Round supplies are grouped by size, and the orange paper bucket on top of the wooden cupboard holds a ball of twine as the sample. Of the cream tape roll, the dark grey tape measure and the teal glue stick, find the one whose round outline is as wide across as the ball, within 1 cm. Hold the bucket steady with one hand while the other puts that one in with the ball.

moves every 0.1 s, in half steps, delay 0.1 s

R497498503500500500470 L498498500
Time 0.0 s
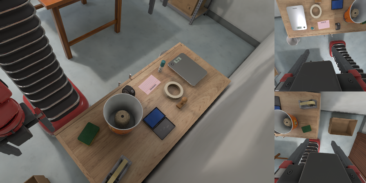C559 R451624279500600500429500430080e409553305 L538612415500600500428500430080e491549407

R504506507500500498500e506516501 L506508492
R514518517499498496500 L520526479500498498500
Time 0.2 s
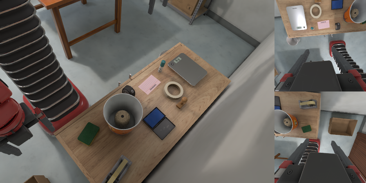C559 R451624279500600500429500430076e409553305 L538612415500600500428500430080e491549407

R529534528496498493500e509546514 L525554459497498497500
R541544536495496489500 L523578441495496495500
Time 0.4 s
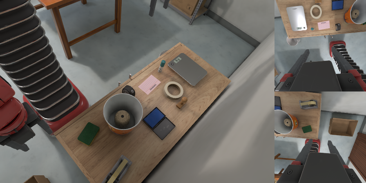C559 R453626280501600500429501430050e409555306 L540614414500600500429500430080e491550407

R551552542495496487500 L514596429494496493500
R553556543494496485500 L505604423494494493500
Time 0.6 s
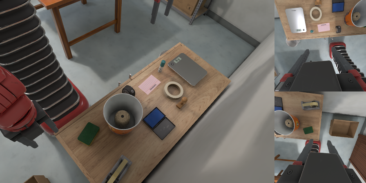C559 R456630283503600498430501429050e410558307 L543621409501600499430500429080e492551406

R554558545494496485500 L496606423494494491500
R554556545494496485500 L490606422494494491500
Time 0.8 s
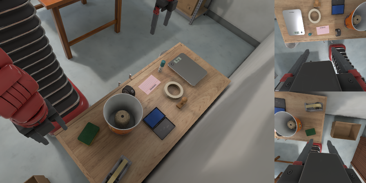C559 R461635286507600497431503428050e411562310 L543629403502600498431500428080e492555404

R548550538495496487500 L486594431494496493500
R536538533495496489500 L486572448494496493500
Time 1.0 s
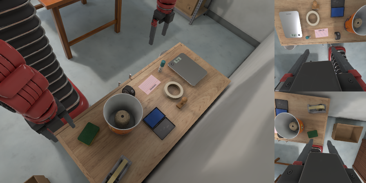C559 R465640289511599496431504427050e412565312 L543638396504600497432500427080e491559401

R526528525 L487554460
R519524520496498493500 L488542468
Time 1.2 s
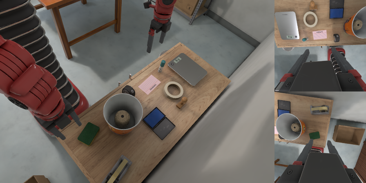C559 R469643292513599495432505427050e413567314 L542645392505600496433500426080e490562399

R521520520 L487540470497498497500
R521522520498498492500 L487540472497498497500
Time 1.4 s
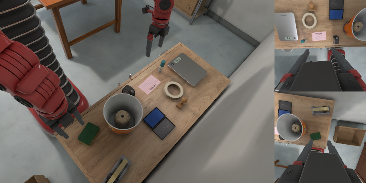C559 R470645293515599494433506426050e414569315 L541648389506600495433500426080e489564398

R523522521499498494500 L485544471
R523526521498498492500 L479546470497498497500
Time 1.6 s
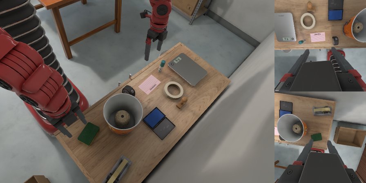C559 R472647295516598494433506426050e414570316 L540652387507600494433500425080e488566397

R526526523496498493500 L474550469495498497500
R529532526496498491500 L469558464495498495500
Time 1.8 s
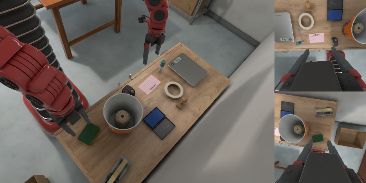C559 R475649296518598493434507425050e415571318 L539656384508599494434501425080e488567396

R536540533496496491500 L461572458495496495500e499510496
R546548539495496487500 L449588450495496495500
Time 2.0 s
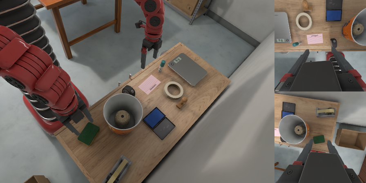C559 R477652298520598493434508425050e416572319 L536661382509599493434500425080e487567395

R551554543495496487500 L441598448494496493500
R553554543492496485500 L432600454494496493500
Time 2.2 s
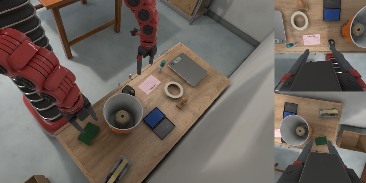C559 R481656301523597492436509424050e418574321 L533668377510599492435500424080e487569394

R552556545493496487500 L419598461492496494500e488544494
R551552543493496487500 L416586473493496496500e490538502
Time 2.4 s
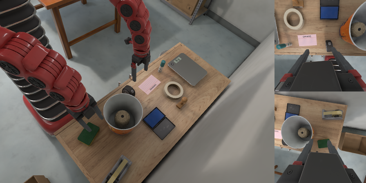C559 R485661305527596490437510423050e421577323 L528677374512599491436501423080e486573393

R546544539495496487500 L420572484493496496500
R534534531495496489500 L435552493
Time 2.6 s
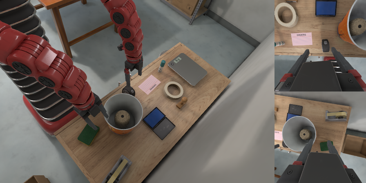C559 R490666308530595489438511422050e424579326 L521685371513599490437501422080e484576393

R521522520 L454532498e496522501
R509510512 L472516502e498516499
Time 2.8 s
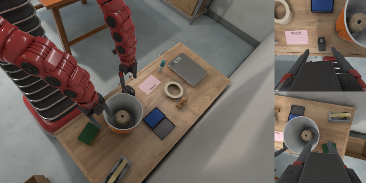C559 R493669310533594489439512422050e426582328 L516689370515598489437501422080e483579393

L483508506498498500500e502510500
Le502506500
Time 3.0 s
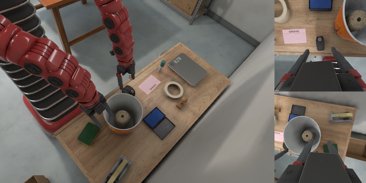C559 R493670311534593488439512421050e427582329 L514690370515598488437500422080e482580392

Le504504499
R498498500 Le504504499
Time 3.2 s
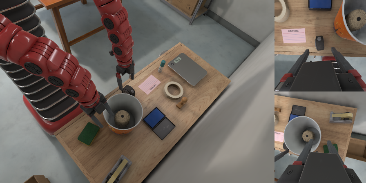C559 R494670311534593488440512421050e427582329 L514691370515598488438500422080e482580392

Le506502499
Le506502499
Le506502499
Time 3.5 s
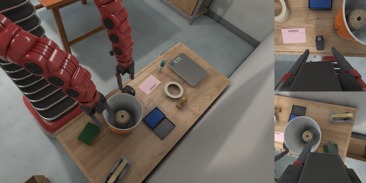C559 R494670311534593488440512421050e427582329 L514691370515598488438500422080e482580393

R499496502 Le506502499
Le506502499
Le506502499
L495496505e506504499
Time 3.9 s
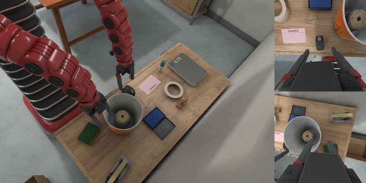C559 R494670311534593488440512421050e427582330 L514691370515598488438500422080e482580393

R497494503 L494494508e506502499
Re498508499 Le504500499
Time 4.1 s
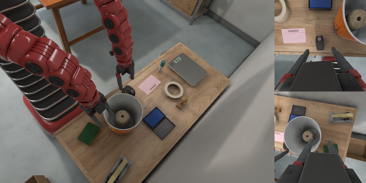C559 R494670311534593488440512421050e427582330 L514691370515598488438500422080e482580393

Le506500499
Le506502499
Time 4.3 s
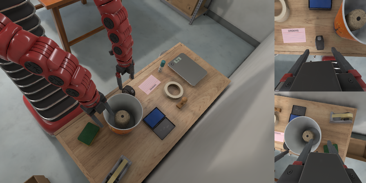C559 R494670312534593488440512421050e427582330 L514690371514598488438500422080e482579393

R498496500 Le504502499
Le505502497
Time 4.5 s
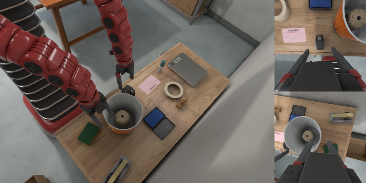C559 R494670312534593488440512421050e426582330 L513690371515598488438500422080e482579393

Le503502497
Le505502497
Le505502497
Le506502499
Le504502499
Le504502499
R500504500 L498502500
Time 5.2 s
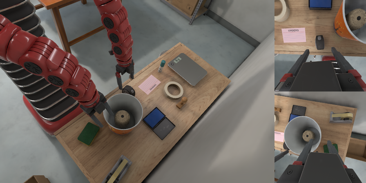C559 R494670312534593488440512421050e426582330 L513690371515598488438500422080e482579393

R506518499 L500516500500500498500
R515538494 L505532495497500497500
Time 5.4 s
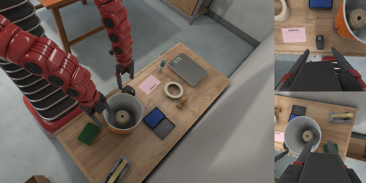C559 R494670312534593488440512421050e426582330 L513691371514598488439499421080e482579393

R523556493 L509548488497502495500
R525568492 L511556487497502495500
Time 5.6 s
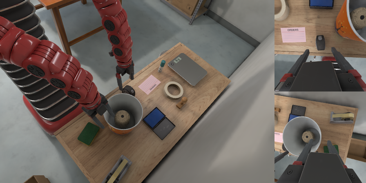C559 R495673311534593488440512421050e428585330 L514694371516598487438500421080e483582392

R519560492 L508550492
R509546494 L504534493
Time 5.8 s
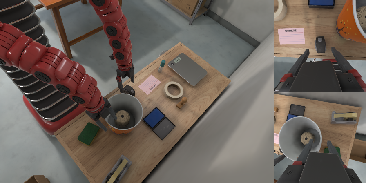C559 R498679310534593489440513421050e430591330 L515699370516598487438500421080e484586390

L499516496
L495504497
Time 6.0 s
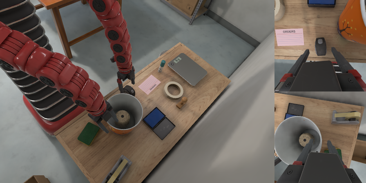C559 R499682309534593489440512421050e432597332 L516702369517598487438500422080e485589388

hold
R496498501500502498460 L497496497500500498460
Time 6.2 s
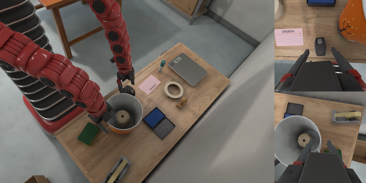C559 R499683309534593488440512421050e432599332 L516703369517598486438500422080e485590388

R496498501500502500460 L498496499500500498460
R496498501500500500460 L498498500500500498460
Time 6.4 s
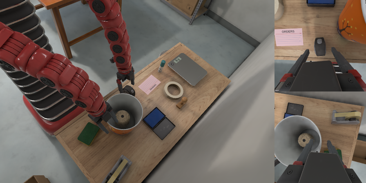C559 R499683309534593488439512421041e432599332 L516703369518597486438500422076e485590388

R496496501500500500466 L498496500500500500460
L498496500500500500460
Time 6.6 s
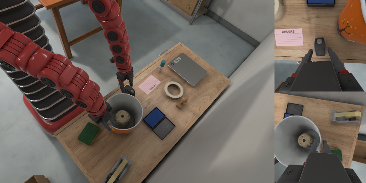C559 R499683309534593488439512421013e432599332 L516703369518597486438500422047e485590388

L498496500500500500460
hold
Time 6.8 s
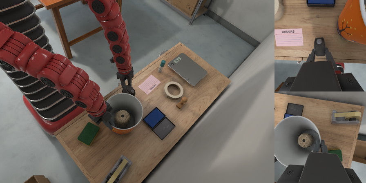C559 R499683309534593488439513422004e432599332 L516703369518597486438500422032e485590387

hold
hold
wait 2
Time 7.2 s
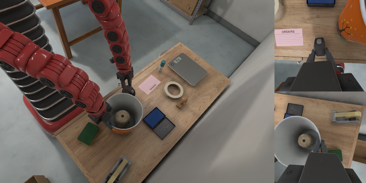C559 R499683309534593489439513422004e432599332 L516703369518597486438500422032e484590387

hold
R494498501 L498496500
R492498502 L500496498
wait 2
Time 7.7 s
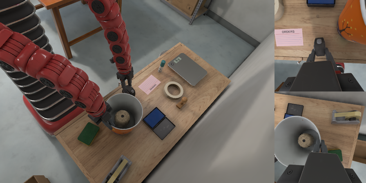C559 R499683309535593489439513422004e431599332 L516703369518597486438500422032e484590387

hold
hold
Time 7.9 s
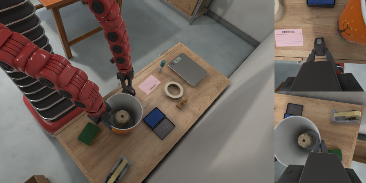C559 R499683309534593489439513422004e431599332 L516703369518597486438500422032e485590387

hold
L498466499
L499432496500498500500e466458504
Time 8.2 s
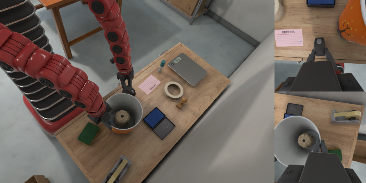C559 R499683309534593488439513422004e431599332 L516703369518597486438500422032e484590387

L501394494506496507500e465430498
L499374496513494513500e478418487
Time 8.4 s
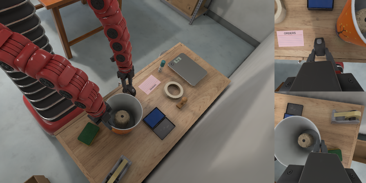C559 R499683309534593489439513422004e431599332 L516697368517597485438499422032e483587388

R494496501 L505360497521494518500e494408473
L509358494523494519500
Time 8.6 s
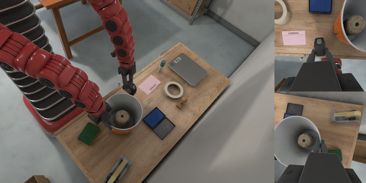C559 R499683309534593488439513422004e431599332 L516687367513599489439499421032e480581388

R498498500 L511358477520494514500
L500370457514492505500
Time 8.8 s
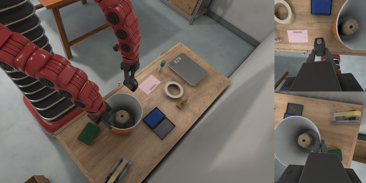C559 R499683309534593489439513422004e431599332 L517676367507600496440501420032e480573386

L490398420504492493500e443464431
L481434392498492484500e419504416
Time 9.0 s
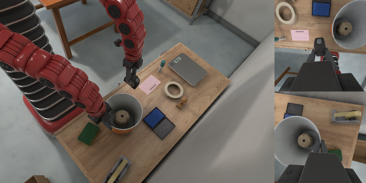C559 R499683309534593489439513422004e431599332 L517666363506600499442503419032e478567383

R494496501 L474478373491494478500e413534416
L477510366485494473500
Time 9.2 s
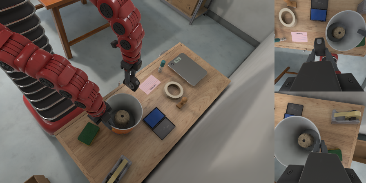C559 R499683309534593489439513422004e431600332 L516661355510600499444505417032e473565377

L482556395486494477500
L492590432488496484500
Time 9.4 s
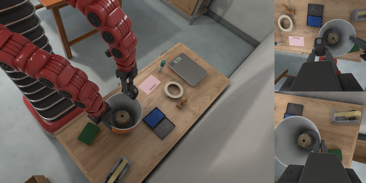C559 R499683309534593489439513422004e431599332 L514663344517598496446506416032e466569370

L498606474
R499498502 L503596495495498497500
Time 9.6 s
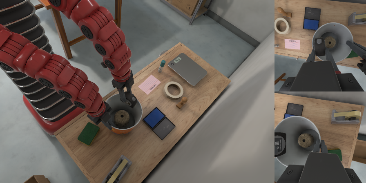C559 R498683309535593489439513422004e431599332 L513670338521597493447506416032e463574366

L500570508
L499538506
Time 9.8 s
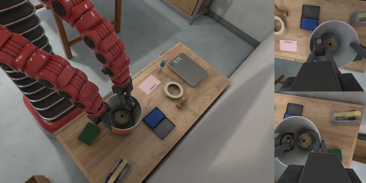C559 R499683309534593489439513422004e431599332 L514679338522597493447506415032e465580365

L497516505
R495498503
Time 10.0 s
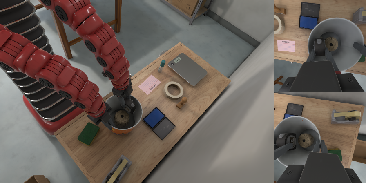C559 R499683309534593489439513422004e431599332 L514682338522597493447505415032e466583365

hold
hold
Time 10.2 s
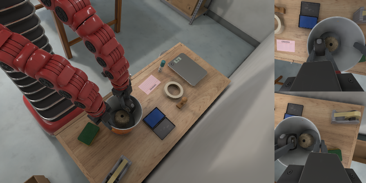C559 R499683309535593489439513422004e431599332 L513683338522597492448505415032e466584365

R497498503
hold
L498498500
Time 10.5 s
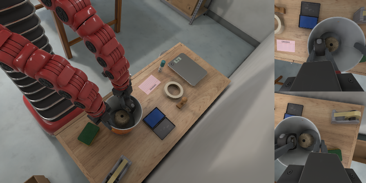C559 R499683309535593489439513422004e431599332 L514683338522597492448505415032e466584365

L499502502
L500508502
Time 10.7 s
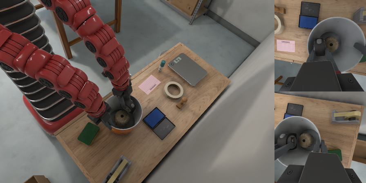C559 R499683309535593489439513422004e431599332 L514683338522597492448505415032e466584365

L500510502
L500510500
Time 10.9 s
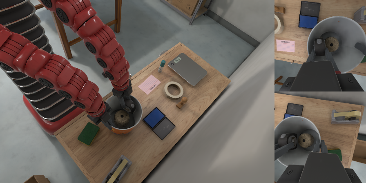C559 R499683309535593489439513422004e431599332 L514684338522597493448505415032e466585365

L500508500
L500508500
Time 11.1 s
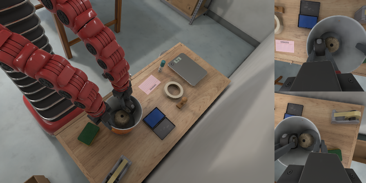C559 R499683309535593489439513422004e431599332 L514685338522597493447505415032e466586365

L498510500
L498510499498500500500
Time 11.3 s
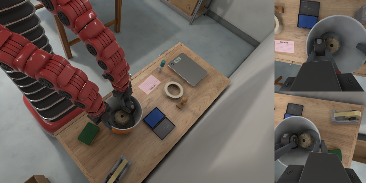C559 R499683309535593489439513422004e431599332 L514686338522597492447505415032e467587365

L495510495496500501500
L492510494493500504500
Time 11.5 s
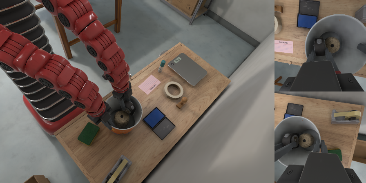C559 R499683309535593489439513422004e431599332 L514687338521597492447505415032e467588365

L492508494491500504500
L492506492489500505500
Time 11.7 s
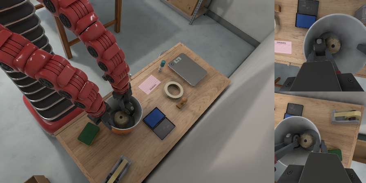C559 R499683309535593489439513422004e431599332 L514689337521597490448502415032e467588365

L492504492491500504500
L489504490491500506500
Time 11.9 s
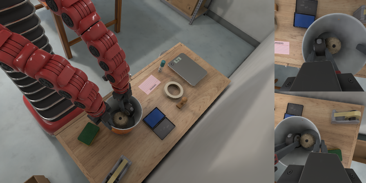C559 R499683309535593489439513422004e431599332 L513689336519597487447499415032e469588366

L489504490493500504500
L491504490493500504500
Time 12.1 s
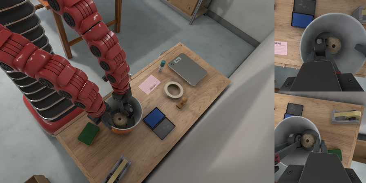C559 R499683309535593489439513422004e431599332 L512690335518597485447497415032e470588366

L494506493
L498506499
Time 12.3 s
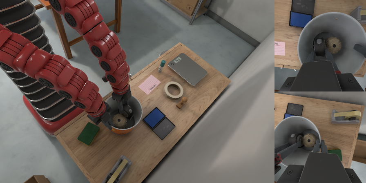C559 R499683309535593489439513422004e431599332 L512691334517597483448495415032e471588366

L499506504502500500500
L502506510505500497500
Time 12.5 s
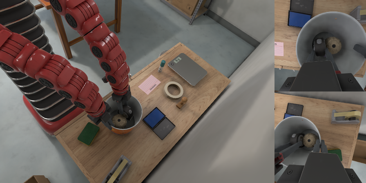C559 R499683309535593489439513422004e431599332 L512692334516597483447494415032e471589366

L503508512
L505510511507500494500
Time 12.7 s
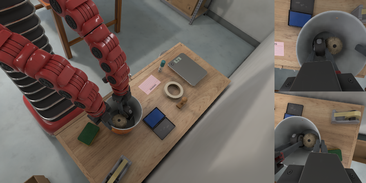C559 R499683309535593489439513422004e431599332 L512693334517597485447496415032e471590366

L505510511505500495500
L504510509507500494500
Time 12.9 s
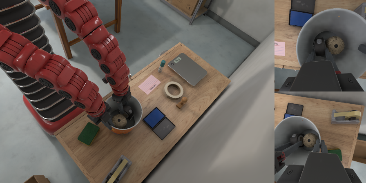C559 R499683309535593489439513422004e431599332 L512694335518597486447498415032e470592366

L501508506
L501510504503500497500
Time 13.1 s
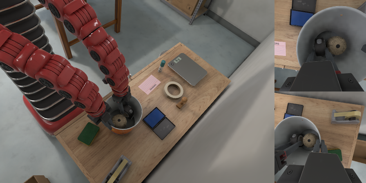C559 R499683309535593489439513422004e431599332 L513695336519597488447500415032e469594366

L497512505
L497512503
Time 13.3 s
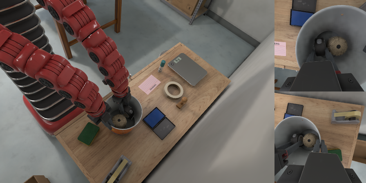C559 R499683309535593489439513422004e431599332 L513696336520597489447501415032e468595366

L499512502
L498510500500500498500
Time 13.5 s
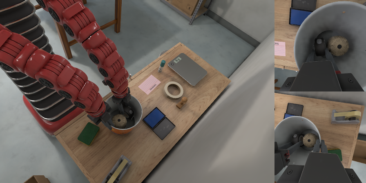C559 R499683309535593489439513422004e431599332 L513698336520597489447501415032e468597366

L500510500
L500508500
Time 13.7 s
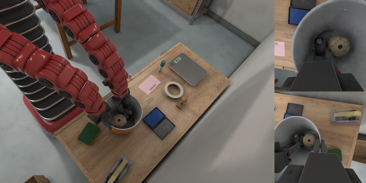C559 R499683309535593489439513422004e431599332 L513699336520597489447502415032e468599366

L499510502
L499510502
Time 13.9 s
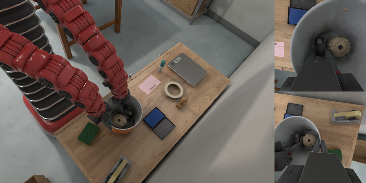C559 R499683309535593489439513422004e431599332 L513700336520597489447502415032e468600366

L497512503
hold
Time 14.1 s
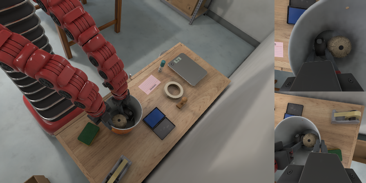C559 R499683309535593489439513422004e431599332 L513701336520597489447502415032e468601366

R497496503500500500500 L497496503
hold
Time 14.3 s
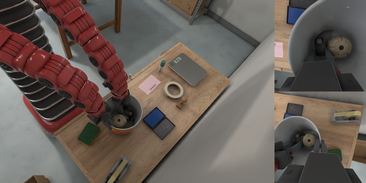C559 R498683309535593489439513422004e431600332 L513701336521597489447501415032e468602367

hold
L499496502
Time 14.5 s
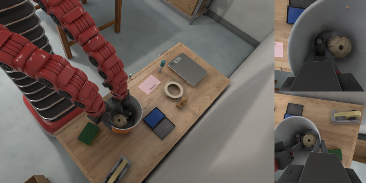C559 R499683309535593489439514422004e431600332 L513701336520597489447501415032e468602366

hold
hold
L499498502500500500510
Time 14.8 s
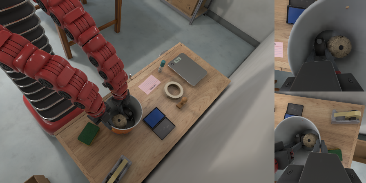C559 R499683309535593489439514422004e431600332 L513701336520597489447501415032e468602366

L499498502500500500506
hold
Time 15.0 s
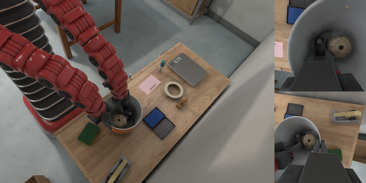C559 R499683309535593489439514422004e431600332 L513701336520597489447501415032e468602366

hold
L499492504
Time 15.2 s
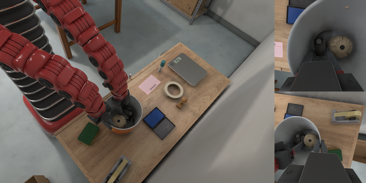C559 R499683309535593489439514422004e431600332 L513701336520597489447501415039e468602366

L500466502
L500434502
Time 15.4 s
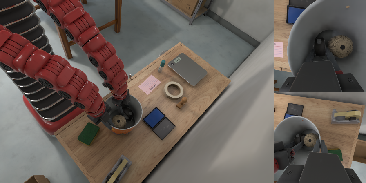C559 R499683309535593489439514422004e431600332 L513701336520597489447501415037e468602366

L500396500
R496496501498500500540 L500370500
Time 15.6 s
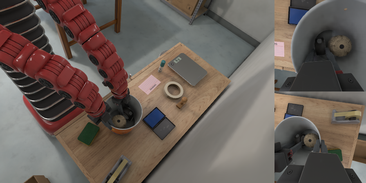C559 R499683309535593489439514422004e431600332 L513698336521597489447501415038e468597366

R496496501498500500540 L503358503
R497496503498500500540 L509358512
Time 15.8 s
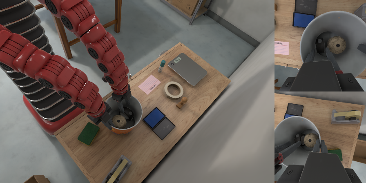C559 R499683309535593489439514422006e431600332 L513688336521597488447501415038e468587365

R497496503500500500529 L526378541
R495492503 L549404569504498501540
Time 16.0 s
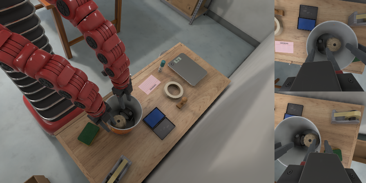C559 R499683309535593489439513422035e431599332 L514677336521597488447501415038e467578367

R487472505 L570436597504498501540
R477444507500500500530 L581460610504500501540
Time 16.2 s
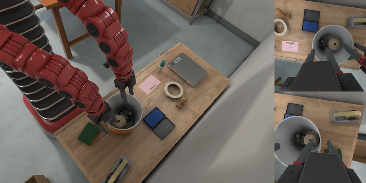C559 R498683309534593489439513422050e431599332 L516668340521597488447501415038e468572370

R459418499 L577472603502500500531
R442408491 L563480586
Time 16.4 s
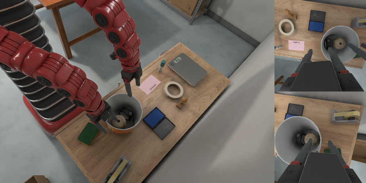C559 R497680310535593489439513422064e429597331 L523665348520597489447502415063e472569375

R441426483 L538486559
R450452481 L520490532
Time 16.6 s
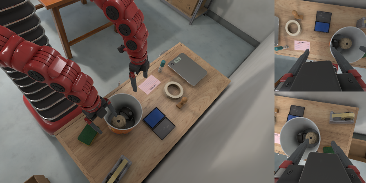C559 R494673309535593488439513422080e424591329 L529663356520597489447502415080e476568380

R462474480 L508494515
R469486481
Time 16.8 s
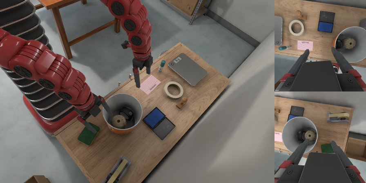C559 R490668308535593488439513422080e420587327 L531662360520597489447502415080e478567383

R471488482 L501498506
R474488486500498500500e484484483 L501496506
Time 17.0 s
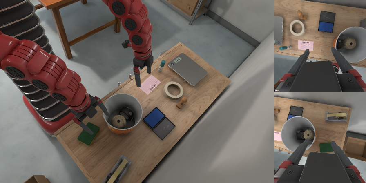C559 R487667306535593489439513422080e417586326 L532662360520597490447502415080e479567383

R473488490500496500500e496458482 L499496506e503506497
R470486486500498500500e511428485 L499496506
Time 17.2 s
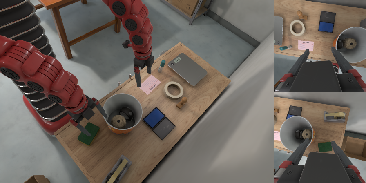C559 R485666304535593489439513422080e415585325 L532662360520597490447502415080e479567383

R465484475e516418488
R463480465e519426492
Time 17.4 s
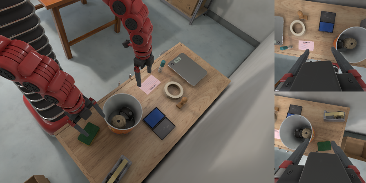C559 R483666304535593490441513421080e415580324 L532662361520597490447502415080e479568383

R473482471500504500500e516448496
R484488485e512472499
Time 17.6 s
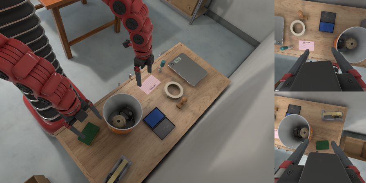C559 R480664301535593489440513421080e416573323 L532662361520597490447502415080e479568383

Re510492498
hold
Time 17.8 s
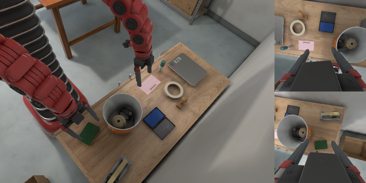C559 R479663299535593489440514422080e416570323 L532662361520597490447502415080e479568383

hold
hold
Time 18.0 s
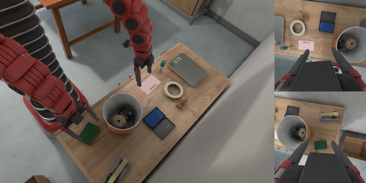C559 R479663299535593489439514422080e417570323 L532662361520597490447502415080e479568383

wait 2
R500498502
hold
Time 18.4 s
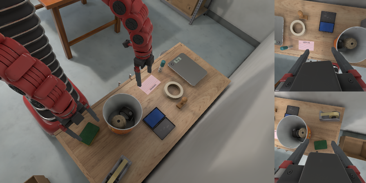C559 R479663299535593489439513422080e417570323 L532662361520597490447502415080e479568383

hold
hold
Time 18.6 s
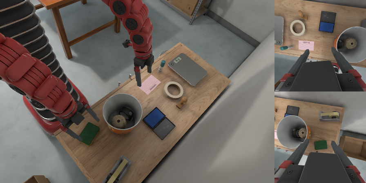C559 R479663299535593489439514422080e417570323 L532662361520597490447502415080e479568383

R497496503
hold
hold
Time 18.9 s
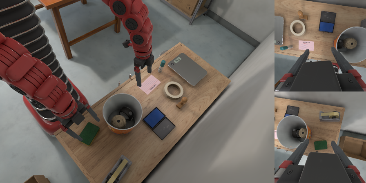C559 R479663299535593489439513422080e417570323 L532662361520597490447502415080e479568383

hold
hold
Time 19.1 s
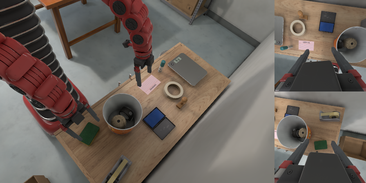C559 R479663300535593489439513422080e417570323 L532662361520597490447502415080e479568383

hold
hold
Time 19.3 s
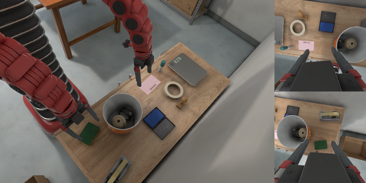C559 R479663299535593489439513422080e417570323 L532662361520597490447502415080e479568383

hold
hold
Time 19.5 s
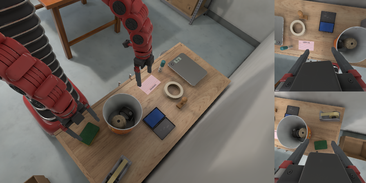C559 R479663299535593489439513422080e417570323 L532662361520597490447502415080e479568383

hold
hold
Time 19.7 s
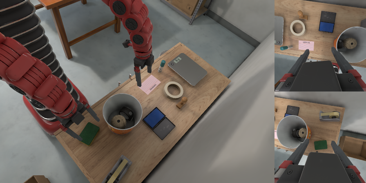C559 R479663299535593489439513422080e417570323 L532662361520597490447502415080e479568383

done
